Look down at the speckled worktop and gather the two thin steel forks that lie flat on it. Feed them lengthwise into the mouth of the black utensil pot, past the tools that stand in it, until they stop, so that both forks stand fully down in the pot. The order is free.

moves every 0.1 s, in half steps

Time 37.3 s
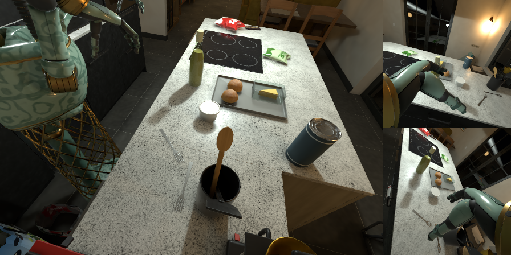C548 R458555361500600500585500552081t513490603i518589604m503590605e410534384 L439564474524551417403503474081t513510603i518411604m503411605e358571508

R499500498 L498500497
Rm500499500
Ri498500500m500484499
Ri496500500m500463488
Ri496500500m501452468
Ri497500500m502463463 L497500500
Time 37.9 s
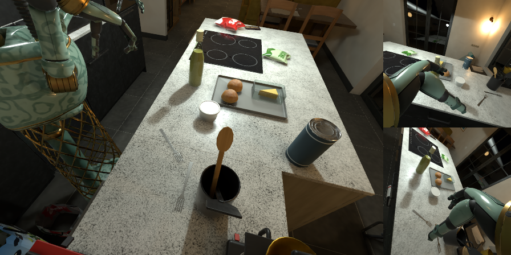C548 R458555361500600500585500552074t513490603i515589604m503563600e410534384 L439564474524551417403503474081t513510603i518411604m503411605e358571508

Rm501483472
Rm501496487
Rm500498494
Rt500501500m500500496
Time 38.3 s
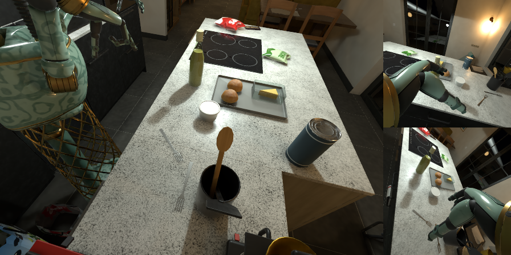C548 R458555361500600500585500552060t513489603i513589604m505536565e410534384 L439564474524551417403503474081t513510603i518411604m503411605e358571508

R502514499t500508501i499492501m500500497
R510536503t500511498i499489497e517508525
R523558506t500514492i500486491e529512531
R537576504500502503500t500513487i500488487e543516531
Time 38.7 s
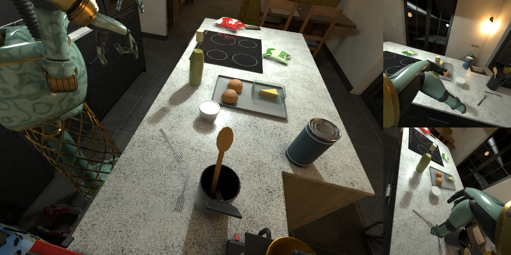C548 R461562362500600500585500552043t513501602i512576602m505537563e413535387 L439564474524551417403503474081t513510603i518411604m503411605e358571508

R546584500t500510489i501490490e554520525
R549586497500502503500t500511493i501490495
R548586496501502502500i501495499
R545586495501502502500t500506498i500494498m500500499
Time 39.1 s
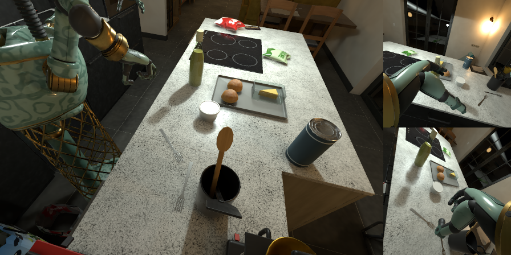C548 R472581362497600500586502551023t513514591i514564592m505537563e423539390 L439564474524551417403503474081t513510603i518411604m503411605e358571508

R540588499t500503499i500497499m501500500
R535590505m501500500
R529590514t501501500m500500501
R521592519t500499500i500499500m499500500e531522503
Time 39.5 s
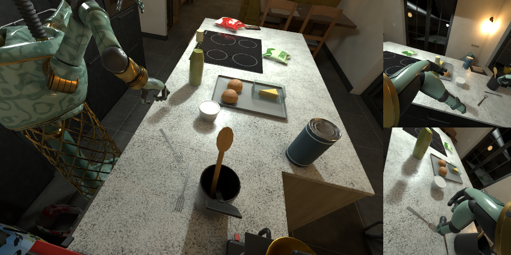C548 R480601363497600500586503551019t513517590i514561591m506536562e433544391 L439564474524551418403503474081t513510603i518411604m503411605e358571508

R514594524500498497500t500505499i501492498m499500498
R508592529499498496500t500500501i500500501m500500499
R501590533m500500501
R496590537500500497500m500500501
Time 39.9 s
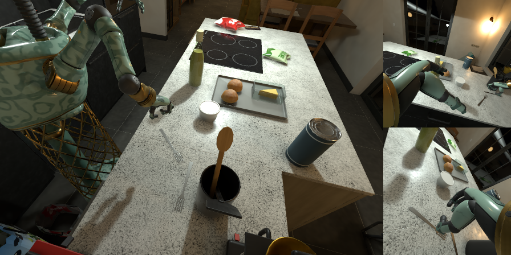C548 R483622370498600500586502552017t514519591i514559591m505536562e439549392 L439564474524551418403503474081t513510603i518411604m503411605e358571508

R492590537500498497500t500499500
R489590537500498497500
R489584532
R491572526
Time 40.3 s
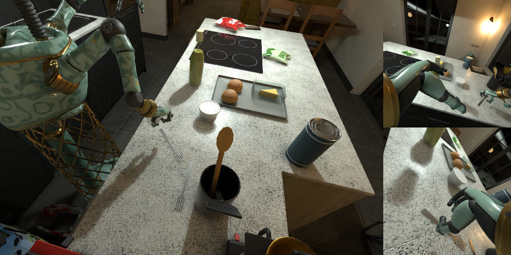C548 R481641378500600500585500552018t514518591i514561592m505536562e446558394 L439564474524551418403503474081t513510603i518411604m503411605e358571508

R494556516
R497540510
R498522504
R497508500
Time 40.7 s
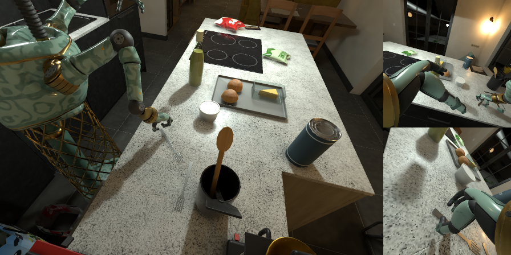C548 R481651381500600500585500552018t514518591i514561592m505536562e449565395 L439564474524551417403503474081t513510603i518411604m503411605e358571508

hold
hold
hold
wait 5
R496504498
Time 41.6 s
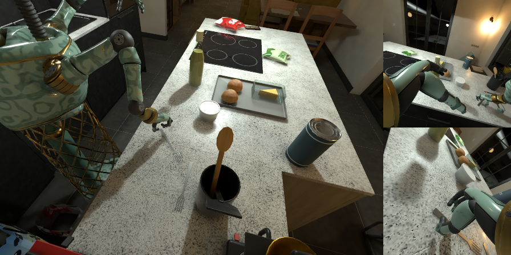C548 R481651381500600500585500552018t514518591i514561592m505536562e450565395 L439564474524551417403503474081t513510603i518411604m503411605e358571508

R498510497
R499512498
R499512498499500498500
R499510498
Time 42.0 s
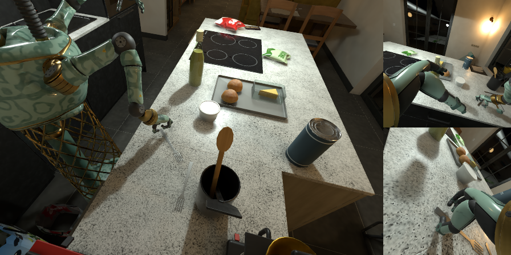C548 R481653380500600500585500552018t514518591i514561592m505536562e451567395 L439564474524551417403503474081t513510603i518411604m503411605e358571508

R499510498
R499512498
R496512498
R496510498
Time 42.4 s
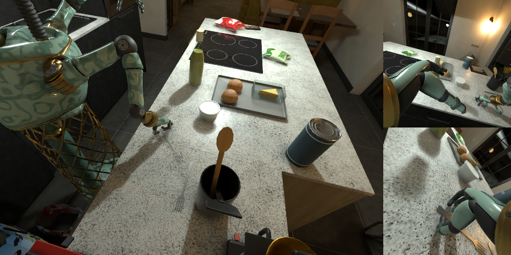C548 R481656380500600500585500552018t514518591i514561592m505536562e452569395 L439564474524551417403503474081t513510603i518411604m503411605e358571508

R499510498
R499512498
R497512500
R499500498
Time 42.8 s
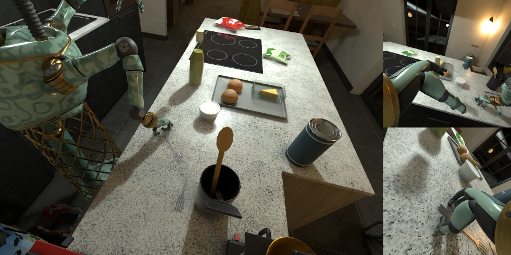C548 R481657380501600500585499552018t513518590i514561591m505536562e452570395 L439564474524551417403503474081t513510603i518411604m503411605e358571508

hold
hold
hold
hold
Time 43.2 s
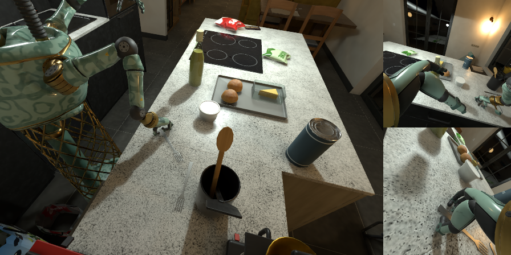C548 R481657380500600500585500552018t513518591i514560591m505536562e452570395 L439564474524551417403503474081t513510603i518411604m503411605e358571508

hold
Rt501505500i500496501
R497502500i500495500
hold
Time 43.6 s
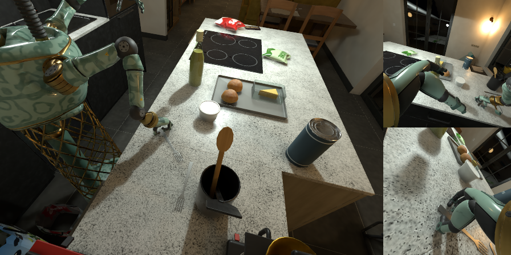C548 R481656380501600500585500552014t514521591i514558592m505536562e452570395 L439564474524551417403503474081t513510603i518411604m503411605e358571508

Ri501495500
Rt500502500i500495500
hold
Rt500503500i500495501
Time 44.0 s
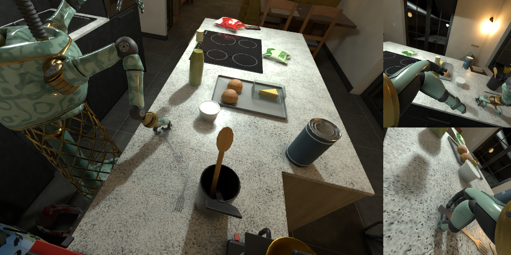C548 R481657380500600500585500552008t514524591i515553591m505536562e452570395 L439564474524551417403503474081t513510603i518411604m503411605e358571508

Rt500503500
Rt500503500i500495500
Rt500503500i500495500
Rt500499500i500499500
Rt500501499i500498499
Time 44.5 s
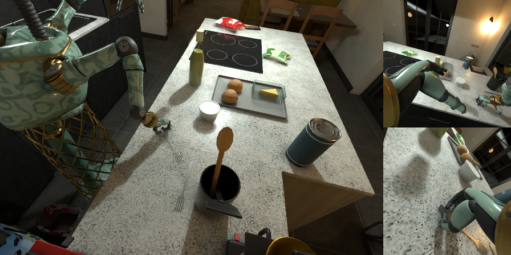C548 R481656380501600500585500552004t514526591i515549592m505536562e452570395 L439564474524551417403503474081t513510603i518411604m503411605e358571508

Rt501503498i501497498m500500498
Rm500500497
Rt501504499i501496499
Rm500500497
hold
Ri500496498m500500498
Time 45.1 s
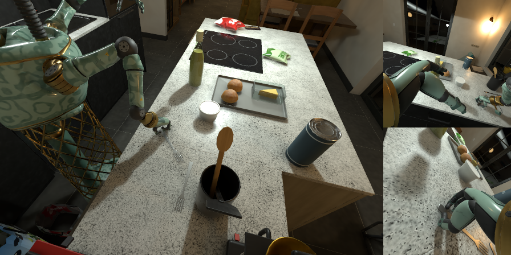C548 R481656380500600500585500552004t515526590i516549592m505536558e452570395 L439564474524551417403503474081t513510603i518411604m503411605e358571508

hold
R498500497501500502500
R499494498505500504500
R502484499509502506500
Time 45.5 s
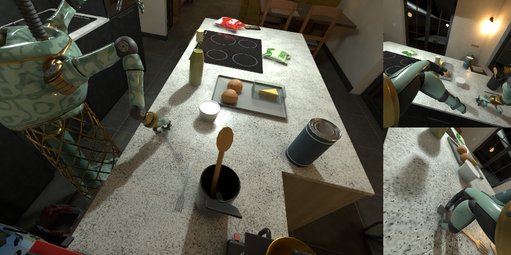C548 R481656380499600501585500552004t515526591i515549592m505536557e452569394 L439564474524551417403503474081t513510603i518411604m503411605e358571508

R506474498515504507500t500505498i501494498m500501499
R510466498519508509500
R517460500524512513500t500507497i501493497m500500498
R523454498528516515500
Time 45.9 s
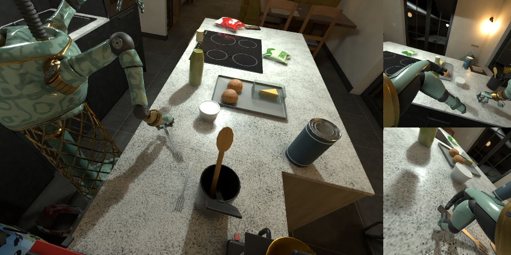C548 R484648381491598518589500546004t515526591i515548592m505537556e452564388 L439564474524551417403503474081t513510603i518411604m503411605e358571508

R527454496529518514500m500500498
R527456493530518511500
R528456490530518511500
R530458487530518511500m500501498
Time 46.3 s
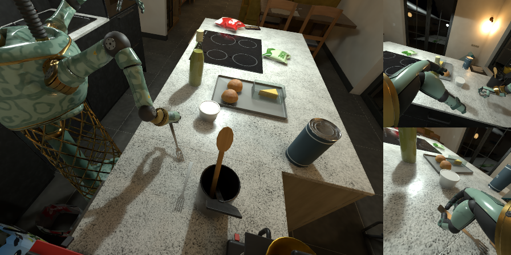C548 R491638380486590541594500533004t515526591i515548592m505537554e451560380 L439564474524551417403503474081t513510603i518411604m503411605e358571508

R529460485530520508500
R528462481529522507500
R527464479529522507500
R526466477529520507500
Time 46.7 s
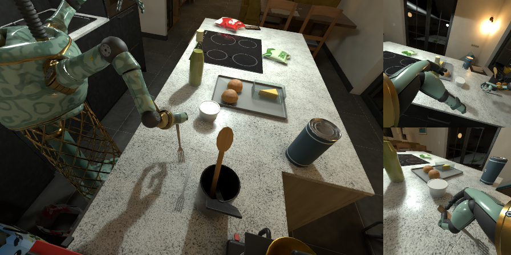C548 R498629376488578562598500518005t514526591i515548592m505538552e451561371 L439564474524551417403503474081t513510603i518411604m503411605e358571508

R523468474529522504500
R523470470528522502500
R519472467529522499500
R516474467529522499500
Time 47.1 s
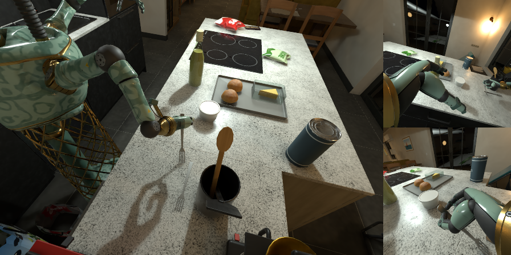C548 R503623370499562578600500502005t514526591i515548592m505538552e451562363 L439564473524551417403503474081t513510603i518411604m503411605e358571508

R515476465529524499500
R511478463528524498500
R508480463527522496500
R504482461527522496500
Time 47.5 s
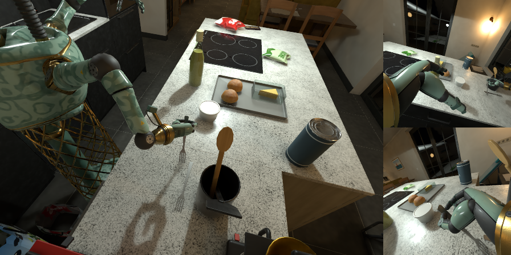C548 R507617362514544589599500485005t514526591i515548592m505538552e450564355 L439564473524551417403503474081t513510603i518411604m503411605e358571508

R501486460528524495500
R497486461527524493500
R492488461526524492500
R490490461526524492500
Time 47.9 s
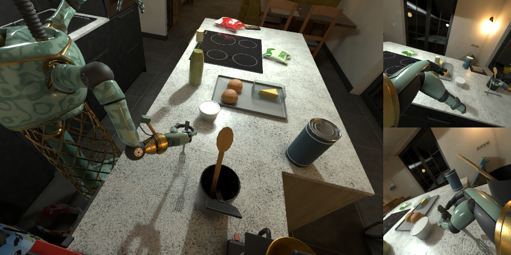C548 R507614354530526592595500469005t514526591i515548592m505538552e447566348 L439564473524551418403503474081t513510603i518411604m503411605e358571508

R487492460525524490500
R485490461524524488500
R491480462522526490500
R499466467519528492500
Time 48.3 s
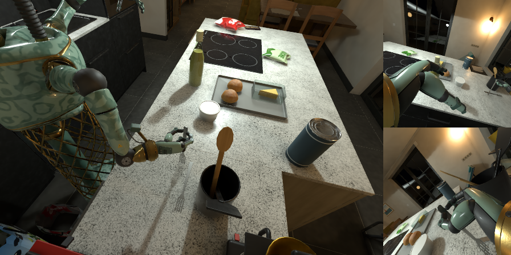C548 R506611345548507587588500452005t514526591i515548592m505538552e444568342 L439564473524551418403503474081t513510603i518411604m503411605e358571508

R509450474513532494500
R517438479505534497500
R521434478500536500500e494452541
R522436475498536501500e501456553
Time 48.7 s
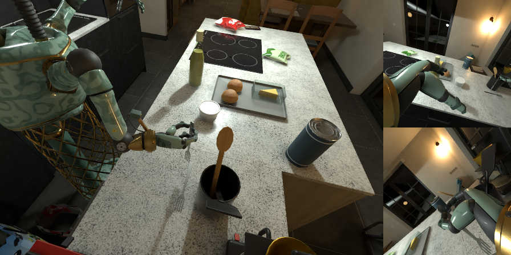C548 R511597338571502570570501429005t514526591i515548592m505538552e442558348 L439564474524551417403503474081t513510603i518411604m503411605e358571508

R520438473498536501500e498460553
R518440470500538500500
R518440466500538500500
R521444463498536501500
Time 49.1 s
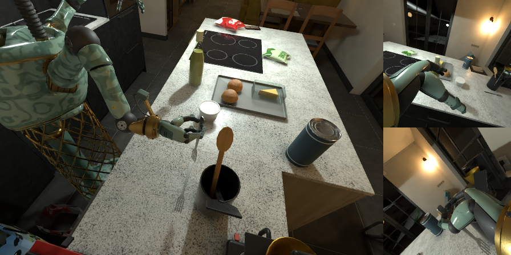C548 R516586331586503551551501414005t514526591i515548592m505538552e440550358 L439564474524551418403503474081t513510603i518411604m503411605e358571508

R521446461498536501500
R523450457498538501500
R527452454498538501500
R534458451498534501500
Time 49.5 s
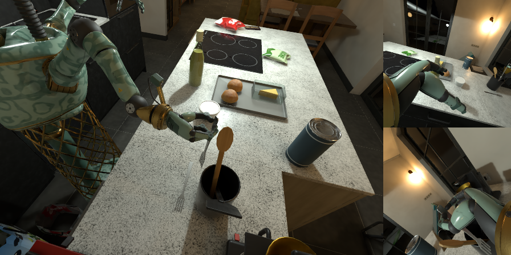C548 R524574319597505523523500403005t514526591i515548592m505538552e440548365 L439564474524551418403503474081t513510603i518411604m503411605e358571508

R553464446497522502500
R564476445498512504500
R567490456
R560500470
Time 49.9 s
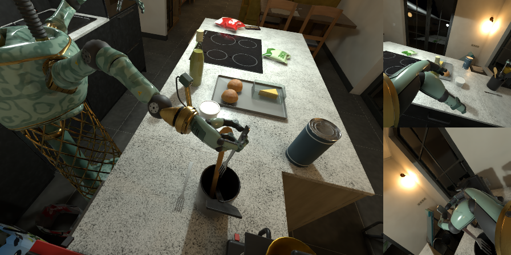C548 R538570309599507515515500401005t514526591i515548592m505538552e447557358 L439564473524551418403503474081t513510603i518411604m503411605e358571508

R543504485498502501500
R524504493
R507500500
hold
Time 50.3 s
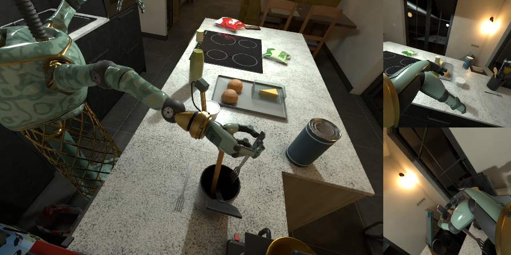C548 R544571308599508514514500401005t514526591i515548592m505538552e450567353 L439564474524551418403503474081t513510603i518411604m503411605e358571508

R491498501
hold
R493504500
R496512501500500497500
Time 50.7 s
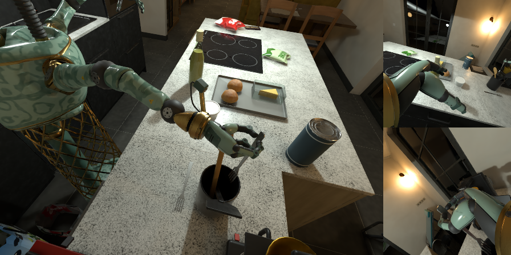C548 R544571307599507514514500401005t514526591i515548592m505538552e450568352 L439564473524551418403503474081t513510603i518411604m503411605e358571508

R497524502502500496500
R496544505502500496500
R493564505
R494580502
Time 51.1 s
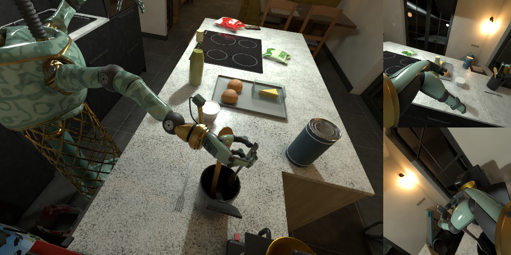C548 R544583308599505514514500401005t514526591i515548592m505538552e453572355 L439564474524551418403503474081t513510603i518411604m503411605e358571508

R493592500
R493598500
R494594502
R494578502
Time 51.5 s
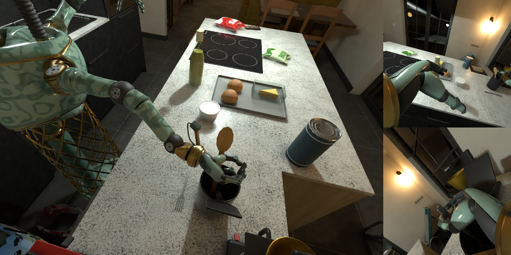C548 R544602308599505514514500401005t514526591i515548592m505538552e456585356 L439564473524551418403503474081t513510603i518411604m503411605e358571508

R494562502
R494542502
R492524503t501505498i501495497
R492510503t500501500i500499500
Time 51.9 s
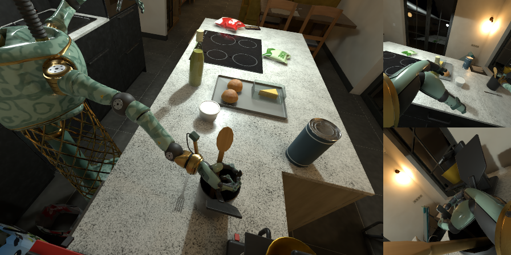C548 R544612307599505514514501401005t515526591i515548592m505538552e456594354 L439564474524551418403503474081t513510603i518411604m503411605e358571508

Rt500499500i500501500
Rt500497500i500503500
Rt499496500i499504500
Rt499494500i499509500m500499504
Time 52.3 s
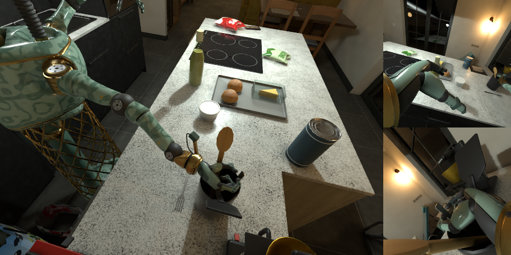C548 R544613308599505514514501401009t514523591i515551592m505538552e455595354 L439564474524551417403503474081t513510603i518411604m503411605e358571508

Rt500497500m500498506
Rm500499507
Ri500502499m500500505
Rm500500504
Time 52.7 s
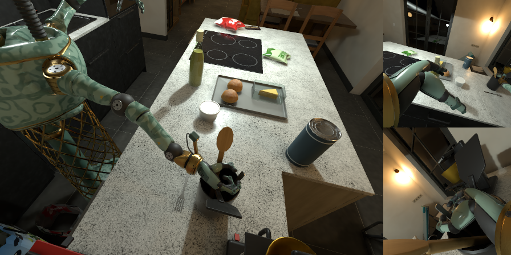C548 R544613307599505514514501401014t514521591i514558592m505537560e455595354 L439564474524551418403503474081t513510603i518411604m503411605e358571508

hold
Rm500500502
hold
hold
R490496500e504498509
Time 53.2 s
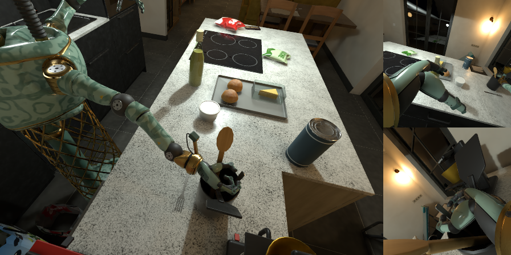C548 R544613307599505514514501401014t514521591i514558591m505536562e455595354 L439564474524551418403503474081t513510603i518411604m503411605e358571508

R483496500e507488520
R470494499
R456492499
R435492504
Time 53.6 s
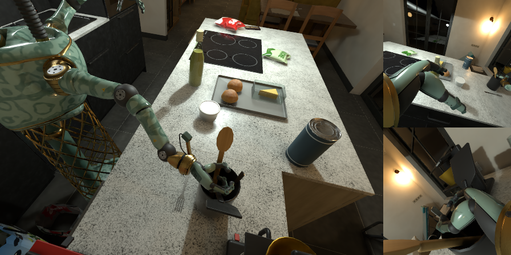C548 R538612307599505514514501401014t514521591i514558591m505536562e457589358 L440564473524551418403503474081t513510603i518411604m503411605e358571508

R418496511t499497499i499503500
R410508524
R410520539t500498500
R420532553495494506500e505494543
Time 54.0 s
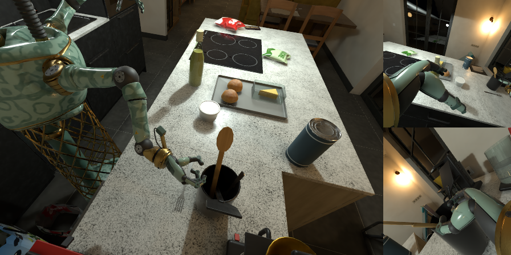C548 R521614312599505514514501401018t514518590i514561591m505536562e458578366 L439564474524551418403503474081t513510603i518411604m503411605e358571508

R433540561489488515500e507508544
R451540556480480527500
R464536547471474535500
R476532539468470542500
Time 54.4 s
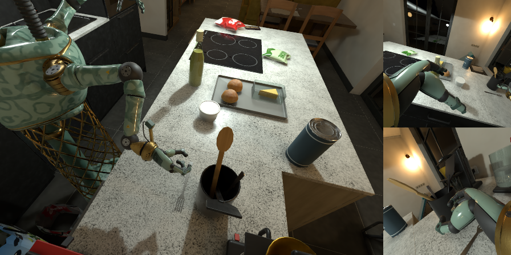C548 R509623325592530526531488406018t514518591i514561591m505536562e459580374 L439564474524551417403503474081t513510603i518411604m503411605e358571508

R486530532469470543500
R492528527469472543500
R498526526468472542500e500514532
R503524522468470542500e500518524
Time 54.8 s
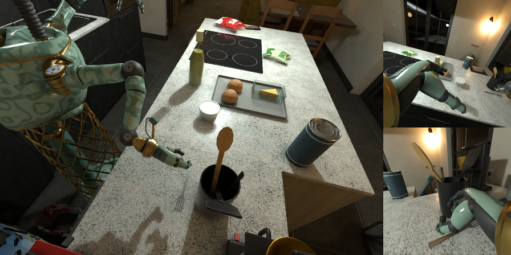C548 R508631331569564533556482419018t514518591i514561591m505536562e459582380 L439564473524551418403503474081t513510603i518411604m503411605e358571508

R507526520468470542500e499514520
R509528516469470539500e500518514
R512530514468468537500
R514534512467466533500
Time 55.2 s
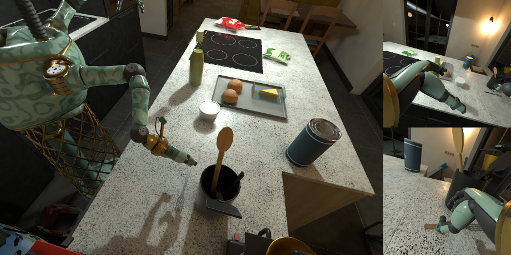C548 R510638335539588527578484439018t514518591i514561591m505536562e459585382 L439564474524551418403503474081t513510603i518411604m503411605e358571508

R515538514466464531500
R515542514466462531500
R512542514466462529500
R506536513471468525500
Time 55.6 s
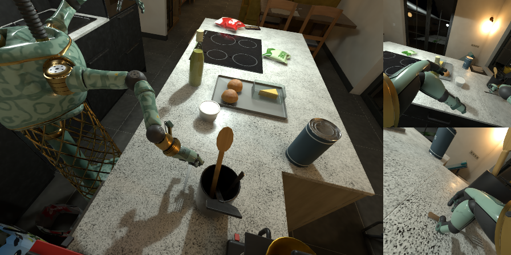C548 R513647337515598513593491464018t514518591i514561591m505536562e459592382 L439564473524551418403503474081t513510603i518411604m503411605e358571508

R501528512477474523500
R499524508484484516500e496524505
R496518505491492509500e495526506
R495510503495496503500e496516505
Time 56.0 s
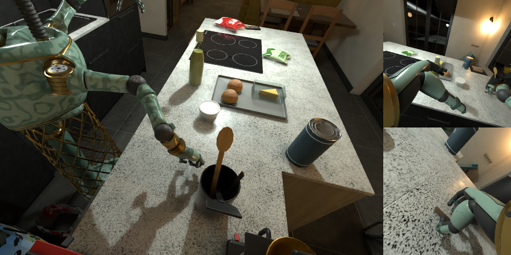C548 R513653338500600501598500478018t514518591i514561591m505536562e459597383 L439564474524551418403503474081t513510603i518411604m503411605e358571508

Re498502504
hold
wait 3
R497498502
R495498503
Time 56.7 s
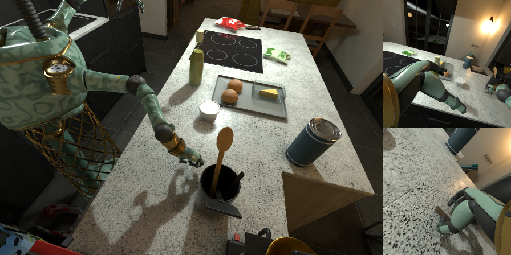C548 R513653338500600500598500478018t514518591i514561591m505536562e459597383 L439564473524551418403503474081t513510603i518411604m503411605e358571508

hold
R496498501
hold
hold
R497502500
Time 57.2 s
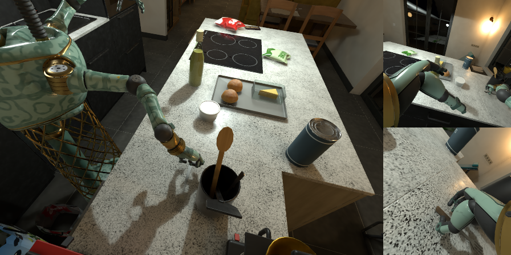C548 R512653338500600500598500478018t514518591i514561591m505536562e459597383 L439564474524551418403503474081t513510603i518411604m503411605e358571508

R497506500500502500500
R497508500
R497510500
R497510500
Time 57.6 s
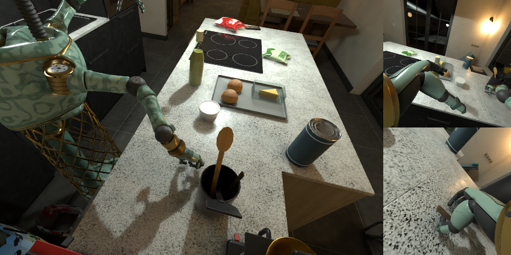C548 R513655338500600500597500477018t514518591i514561591m505536562e458598383 L439564474524551418403503474081t513510603i518411604m503411605e358571508

R496510501
R496510501
R496510501
R496510501
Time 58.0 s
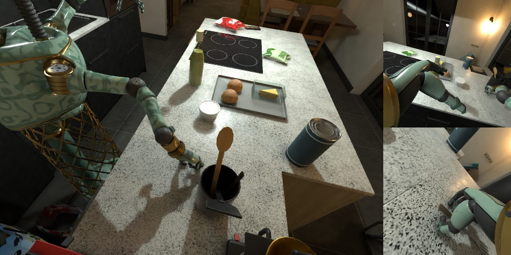C548 R513657338501600500597500477018t514518590i514561591m505536562e458599382 L439564474524551418403503474081t513510603i518411604m503411605e358571508

R496498501
Ri500499501
R500500500
hold
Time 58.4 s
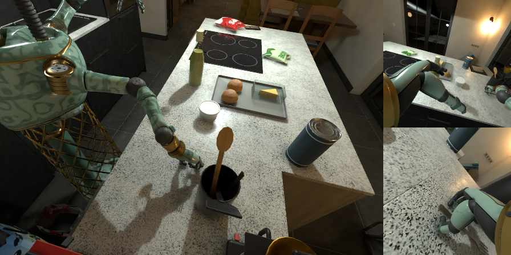C548 R513657338500600500597500477018t514518591i514560591m505536562e458599382 L439564474523551417403503474081t513510603i518411604m503411605e358571508

hold
hold
Rt500505500i500495501
hold
hold
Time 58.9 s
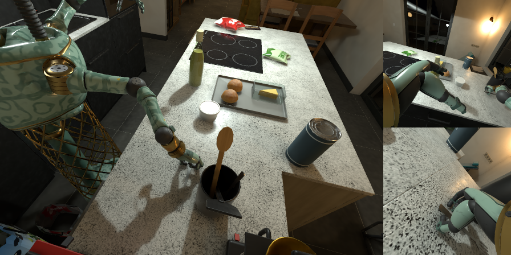C548 R513656338500600500597500477013t514521591i514558592m505536562e458599382 L439564474524551418403503474081t513510603i518411604m503411605e358571508

Ri501495500
Rt500502500i501494500
hold
Rt500503500i500495500
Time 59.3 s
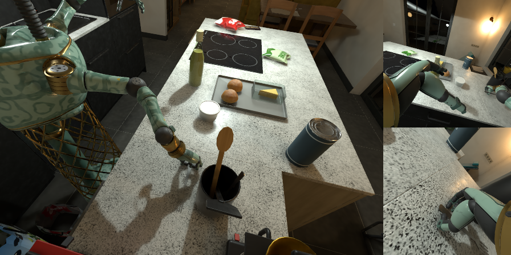C548 R513657338500600500597500477008t514524591i515552592m505536562e458599382 L439564474524551418403503474081t513510603i518411604m503411605e358571508

Ri500495500
Rt500503500i500495500
Rt500499500i500499500
Rt501501498i501498498m500500499
Rt501503498i501497498m500500498
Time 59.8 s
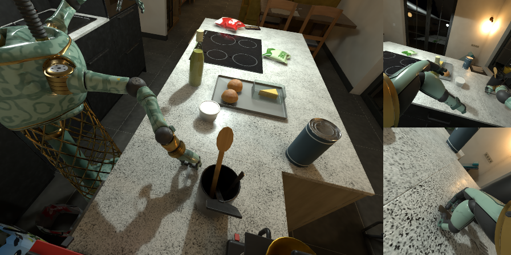C548 R513656338500600500597500477005t514525591i515549592m505536562e458599382 L439564474524551418403503474081t513510603i518411604m503411605e358571508

Rm500500497
Rt500504499i500496499
Rm500500497
hold
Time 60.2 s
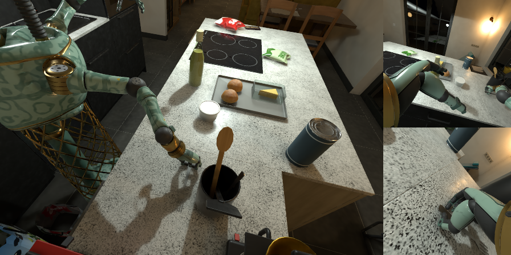C548 R513657338500600500597500477004t514526590i515549592m505537559e458599382 L439564474524551418403503474081t513510603i518411604m503411605e358571508

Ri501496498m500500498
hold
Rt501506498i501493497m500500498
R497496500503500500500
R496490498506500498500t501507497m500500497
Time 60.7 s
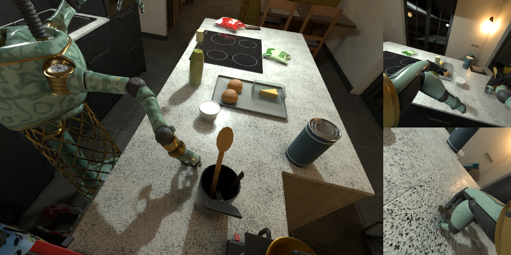C548 R513656338500600502597500477004t514525591i515548592m505537556e458599382 L439564474524551417403503474081t513510603i518411604m503411605e358571508

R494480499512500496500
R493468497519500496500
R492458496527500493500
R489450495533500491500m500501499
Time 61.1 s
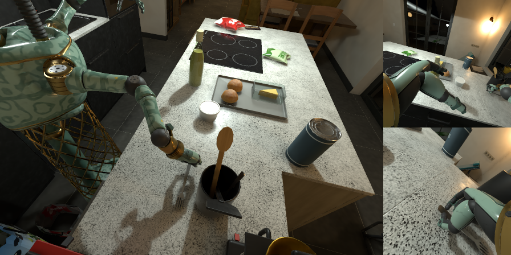C548 R512649338504598518597500477004t515525591i515548592m505537554e459594378 L439564474524551417403503474081t513510603i518411604m503411605e358571508

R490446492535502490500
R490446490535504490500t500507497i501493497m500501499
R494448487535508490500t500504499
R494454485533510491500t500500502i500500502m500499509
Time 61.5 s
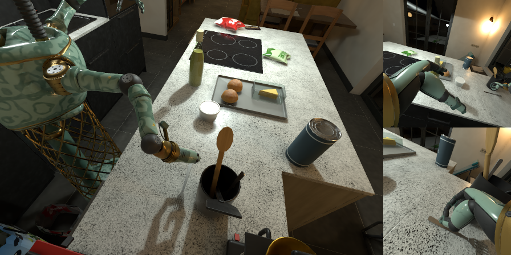C548 R511637336512590543596500473000t515532588i516542590m505538553e459586368 L439564473524551418403503474081t513510603i518411604m503411605e358571508

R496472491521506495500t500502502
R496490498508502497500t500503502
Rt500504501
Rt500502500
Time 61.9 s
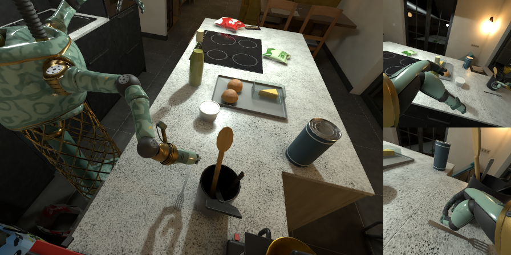C548 R511635335515586548596500471000t515534591i516543592m505536562e458584365 L439564473524551418403503474081t513510603i518411604m503411605e358571508

R497502502496500501500t500499499
R499516506485498503500t499495500i499505500
R502532513471498508500t499489500i498513500
R504548519459496511500t500487501i498516500
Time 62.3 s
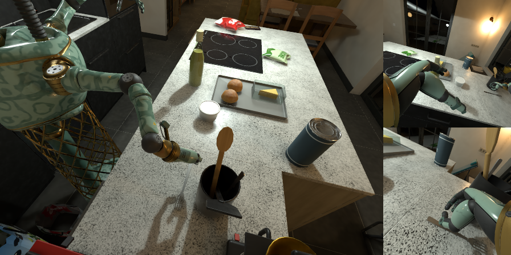C548 R512639336512592539596499472000t514529591i515548592m505536562e459586369 L439564473524551418403503474081t513510603i518411604m503411605e358571508

R506558523453496513500t500489501i498513500
R504554519455496512500t500493501
R499542516461496510500t500497499
R496530508473498507500
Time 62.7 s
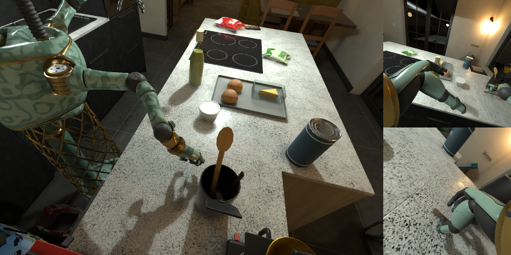C548 R513651339501600504597500476018t514518591i514561592m505536562e459593382 L439564474524551417403503474081t513510603i518411604m503411605e358571508

R495520503485498503500
R496508501494500502500
hold
R498498501500500500500
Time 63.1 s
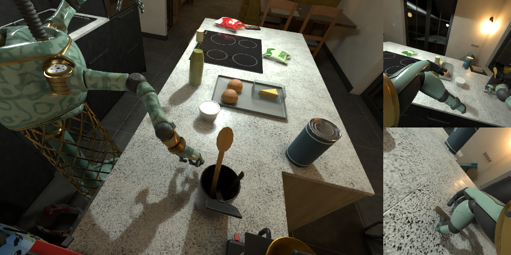C548 R513653339500600500597500476018t514518590i514561592m505536562e458596384 L439564473524551418403503474081t513510603i518411604m503411605e358571508

hold
R496500501
R496504501
R497508502
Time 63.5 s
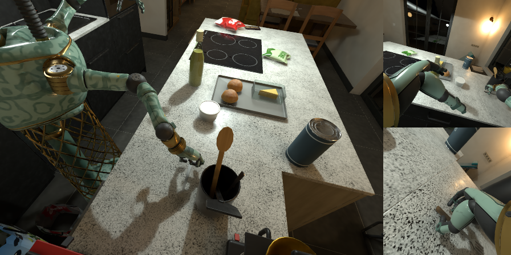C548 R513654339500600500597500476018t514518590i514561592m505536562e458596384 L439564474524551417403503474081t513510603i518411604m503411605e358571508

R498510501
R497510500
R496510501
R496510501
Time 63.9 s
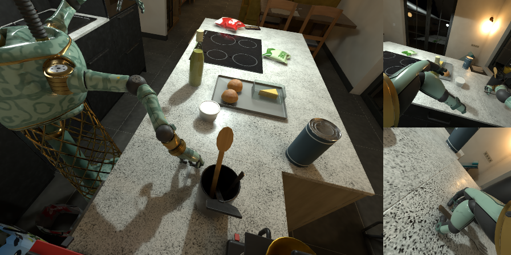C548 R513656339500600500597500476018t514518590i514561592m505536562e458597384 L439564473524551418403503474081t513510603i518411604m503411605e358571508

R496510501
R496510501
R497498500
hold
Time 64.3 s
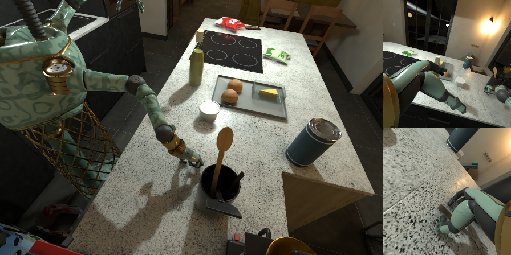C548 R513656339500600500597500476018t514518590i514561592m505536562e458598383 L439564474524551417403503474081t513510603i518411604m503411605e358571508

hold
hold
hold
hold
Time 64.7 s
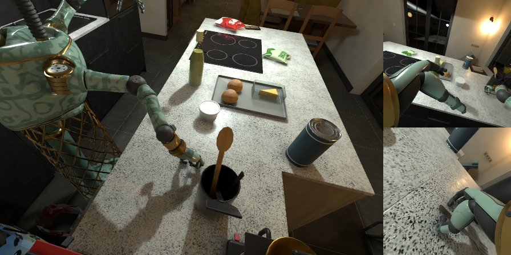C548 R513656339500600500597500476018t514518590i514561592m505536562e458597383 L439564474524551417403503474081t513510603i518411604m503411605e358571508

R496500501t500505500i500495500
hold
hold
Ri500495500
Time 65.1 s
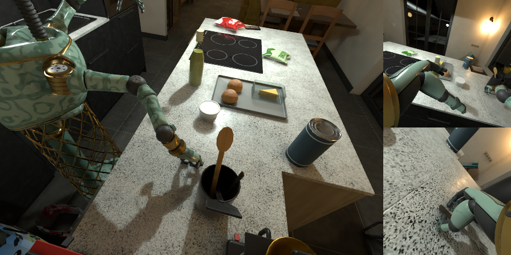C548 R513657339500600500597500476011t514523590i514556591m505536562e458597383 L439564474524551418403503474081t513510603i518411604m503411605e358571508

R496500501i500495500
Rt500501500
Rt501502500i501495500
Rt501503500i501495500
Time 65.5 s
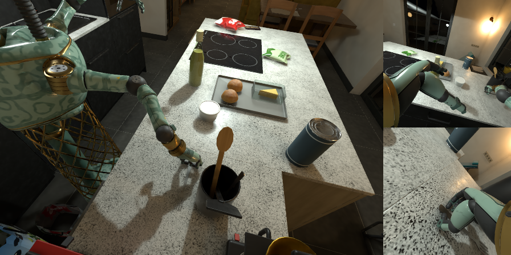C548 R513657339500600500597500476006t515525590i515551591m505536562e458597384 L439564474524551418403503474081t513510603i518411604m503411605e358571508

Rt500504500
Ri500495500
Rt500501499i500499499
Rt500502498i500497498m500500498
Rm500500497
Rt501504498i501495498
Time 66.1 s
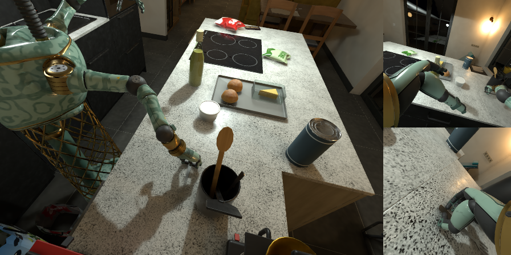C548 R513657339500600500597500476004t515526590i515549591m505537560e458597384 L439564474524551417403503474081t513510603i518411604m503411605e358571508

Rm500500497
Rt501505499i501494498m500500497
Rt500506498i501494497
hold
Rt501507497i501493496m500500497
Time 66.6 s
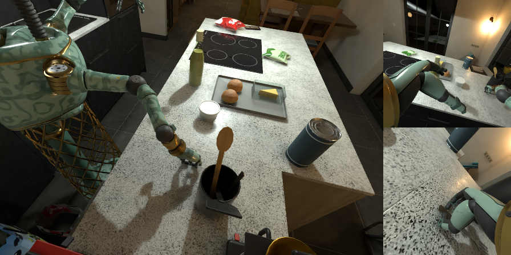C548 R513656339500600500597500476004t515526590i515549592m505537557e458597384 L439564474524551417403503474081t513510603i518411604m503411605e358571508

R497498500
R497492500506498498500
R494482499512498496500
R494472499517500496500m500501499
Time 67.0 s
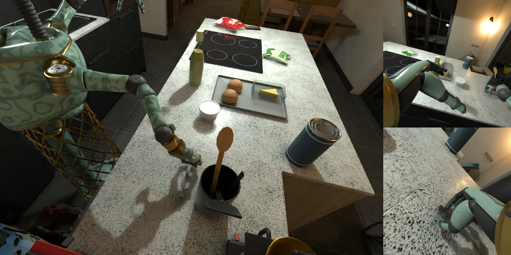C548 R513654339501600506597500477004t515526590i515548592m505537554e459596382 L439564473524551418403503474081t513510603i518411604m503411605e358571508

R493464497523502494500
R492454496529502492500
R494448495533502491500
R497448492535506490500
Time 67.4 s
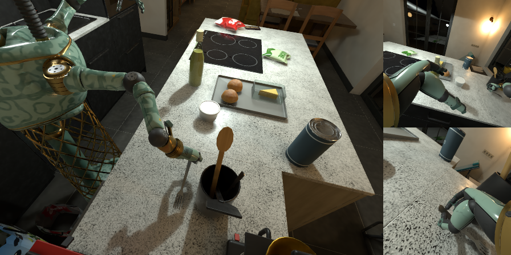C548 R513644339507596528597500475005t515526591i515548592m505538553e460589375 L439564474524551417403503474081t513510603i518411604m503411605e358571508

R500448490535510490500
R499450488535510490500
R498454487534512489500
R496456483532512487500
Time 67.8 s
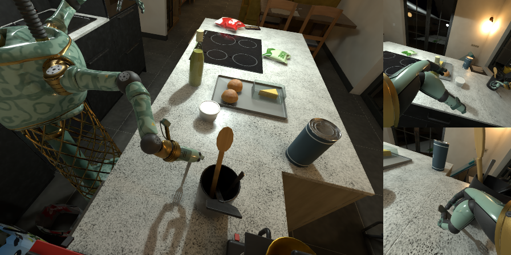C548 R513635337516586548595500468005t515526591i515548592m505538553e459583367 L439564473524551418403503474081t513510603i518411604m503411605e358571508

R493458483531512488500
R492460481531514488500
R491462480531514485500
R487466478531514485500
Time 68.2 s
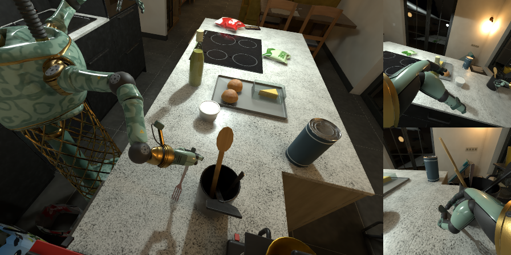C548 R513624333531568566590500457005t515526591i515548592m505538553e456579359 L439564474524551417403503474081t513510603i518411604m503411605e358571508

R483470475530514484500
R482472474530516484500
R481474472530516484500
R477476470527514483500
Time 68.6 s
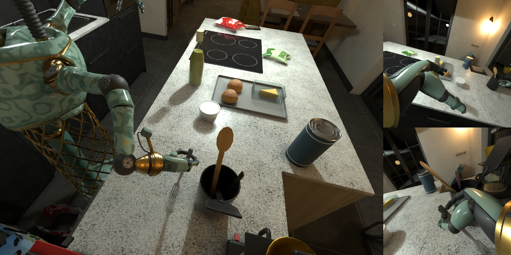C548 R510618327547547575585500447005t515526591i515548592m505538553e453577352 L439564473524551417403503474081t513510603i518411604m503411605e358571508

R474480470526514482500
R473484468528516481500e489510474
R470486467528516481500e487510475
R467488467525516480500
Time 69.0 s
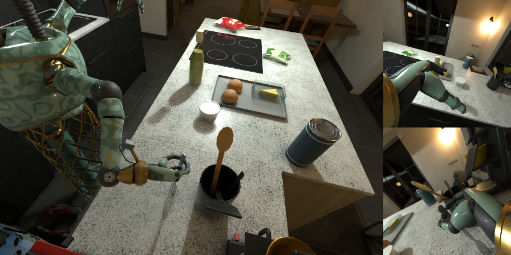C548 R505614319561523576578500438005t515526591i515548592m505538553e450578346 L439564473524551417403503474081t513510603i518411604m503411605e358571508

R470488467524518478500
R478484472524520478500
R492472479519522482500
R518446495511526488500
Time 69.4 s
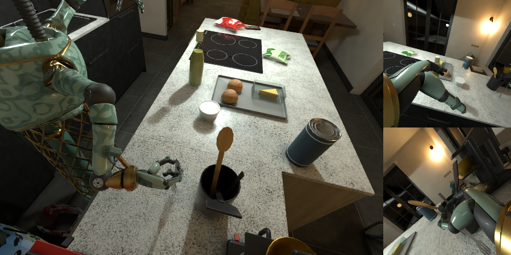C548 R502610313572504569569500428005t515526591i515548592m505538553e447577342 L439564473524551418403503474081t513510603i518411604m503411605e358571508

R537424511504532492500
R538412515500536497500
R529408509500538500500
R518408502500538500500
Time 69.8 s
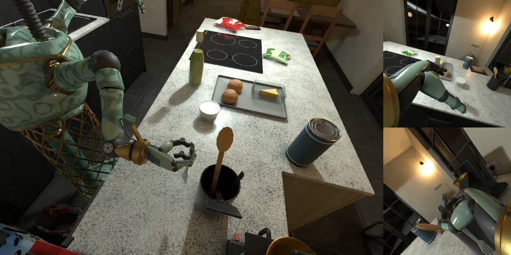C548 R511589315589501545545500411005t515526591i515548592m505538553e449563356 L440564474524551417403503474081t513510603i518411604m503411605e358571508

R511412492499536498500
R507418485499536498500
R509426484499538498500e495478559
R515438482499538498500e503494554
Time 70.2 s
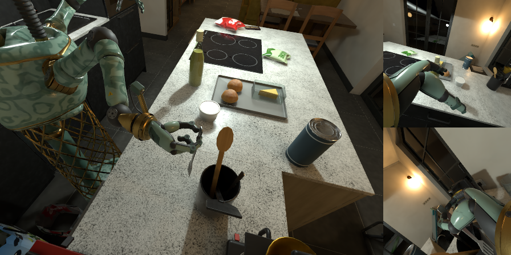C548 R514572311598501518518499402005t515526591i515548592m505538553e447554370 L439563473524551418403503474081t513510603i518411604m503411605e358571508

R523454481499536498500e510510539
R536478482499530498500e522530524
R542500487499522498500e531544513
R535512490500512500500e527540503
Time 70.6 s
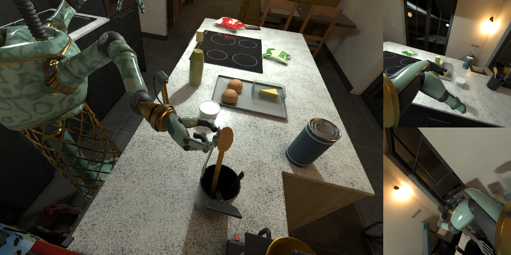C548 R523569307600500499499498400005t515526591i515548592m505538553e450559375 L439564474524551418403503474081t513510603i518411604m503411605e358571508

R523514494
R508506497
hold
hold
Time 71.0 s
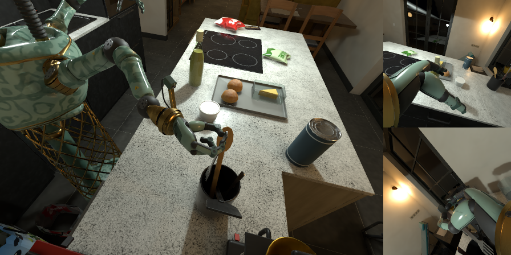C548 R525570306600500498498498400005t515526591i515548592m505538553e452562374 L439564473524551418403503474081t513510603i518411604m503411605e358571508

hold
hold
R498510501500500493500
R499524498500500486500
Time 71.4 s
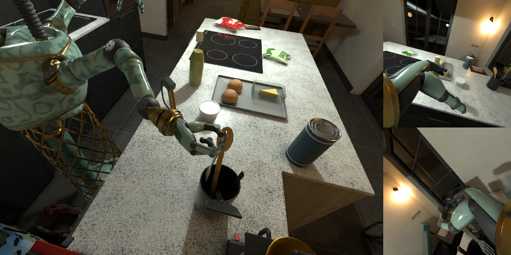C548 R525571306600498498498498400005t515526591i515548592m505538553e453563375 L439564474524551417403503474081t513510603i518411604m503411605e358571508

R496542498498502487500
R492560499
R488578501498500497500
R490590502e518572502
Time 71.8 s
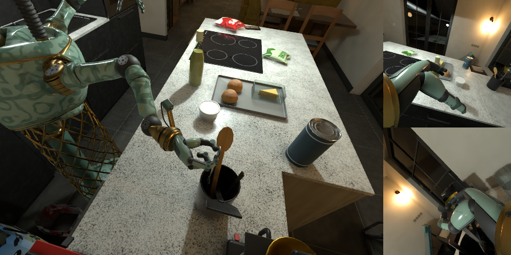C548 R525586306600491498497497400005t515526591i515548592m505538553e457574376 L439564473524551418403503474081t513510603i518411604m503411605e358571508

R493596500e515578497
R494596499e510578493
R496584501e503564493 Le504498499
R496568501e498548494
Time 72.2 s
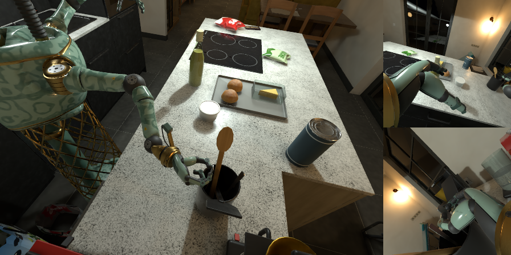C548 R524606306600491498497497400005t515526591i515548592m505538553e460590374 L439564473524551418403503474081t513510603i518411604m503411605e358571508

R497546502e498536494
R494528502e499528496
R488514501502500496500
R482504503501500492500
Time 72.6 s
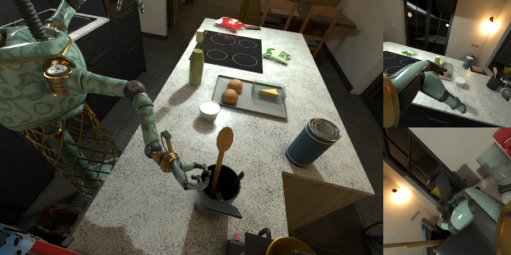C548 R523612306599489498497498400005t515526591i515548591m505538553e459596374 L439564474524551417403503474081t513510603i518411604m503411605e358571508

R487500502500500493500
R493500500
hold
hold
Rt500505498i501495498
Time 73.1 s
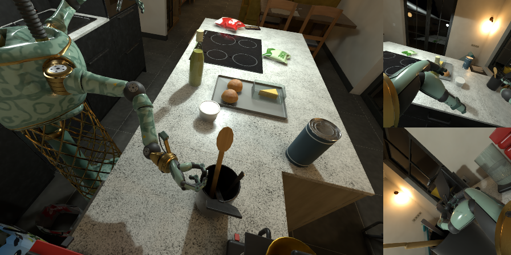C548 R522612306599487498497497400005t515526591i515548591m505538553e459597374 L439564474524551418403503474081t513510603i518411604m503411605e358571508

Rt500502499i500498499
Rt500499500i500501500
Rt500498500i500502500
Rt500496500i500504500
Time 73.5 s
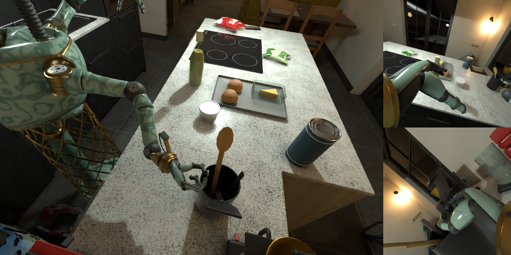C548 R522612306599487498497498400007t515524591i515549592m505538553e459597374 L440564473524551418403503474081t513510603i518411604m503411605e358571508

Rt499494500i499509500m500499503
Rt499497500m500499506
Rm500499506
Rm500500505
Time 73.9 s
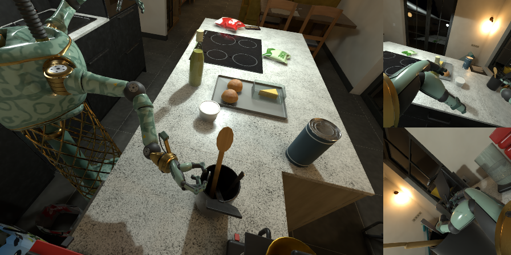C548 R522612306599487498497497400014t514520591i514557592m505536559e459597374 L439564474524551418403503474081t513510603i518411604m503411605e358571508

R487494502m500500504
R474492501
R460486501
R448482502t499496500i499504500
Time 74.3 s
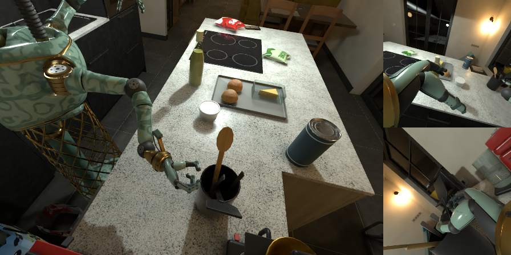C548 R516610306599487498497498400014t514520591i514558592m505536562e459595376 L439564473524551418403503474081t513510603i518411604m503411605e358571508

R438476502t498488501i498512500
R431472502
R428466502i499508500e500484517
R431464502t500497500e499474508
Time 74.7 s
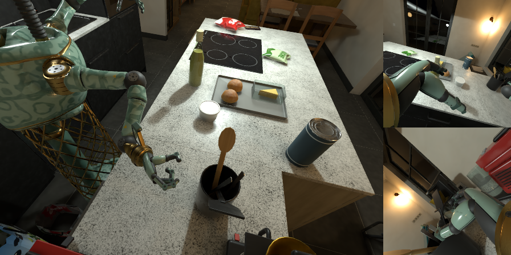C548 R502604306599487498497498400031t513509592i513569592m505536562e459590379 L439564473524551417403503474081t513510603i518411604m503411605e358571508

R440464501e499460498
R451468500e497456492
R466474500e496466491
R478480500e497474495
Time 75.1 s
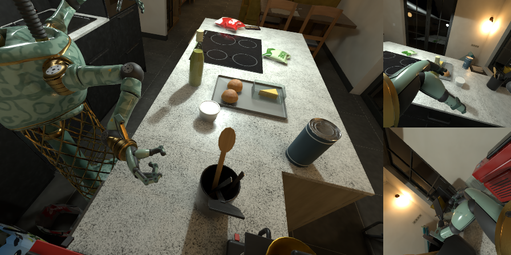C548 R493598306599487498497498400032t513509591i513570592m505536562e459582377 L439564473524551418403503474081t513510603i518411604m503411605e358571508

R488490501
hold
R496498501
hold
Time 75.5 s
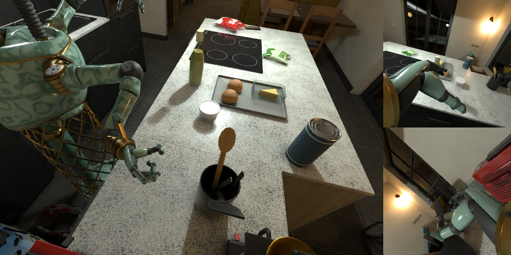C548 R492597306599487498497498400032t513509591i513570592m505536562e459580376 L439564473524551418403503474081t513510603i518411604m503411605e358571508

hold
hold
hold
hold
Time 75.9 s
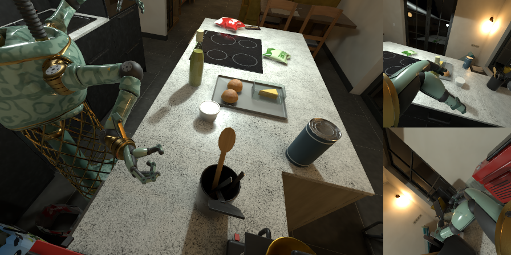C548 R492597306599487498497498400032t513509591i513570592m505536562e459580376 L439564473524551418403503474081t513510603i518411604m503411605e358571508

done
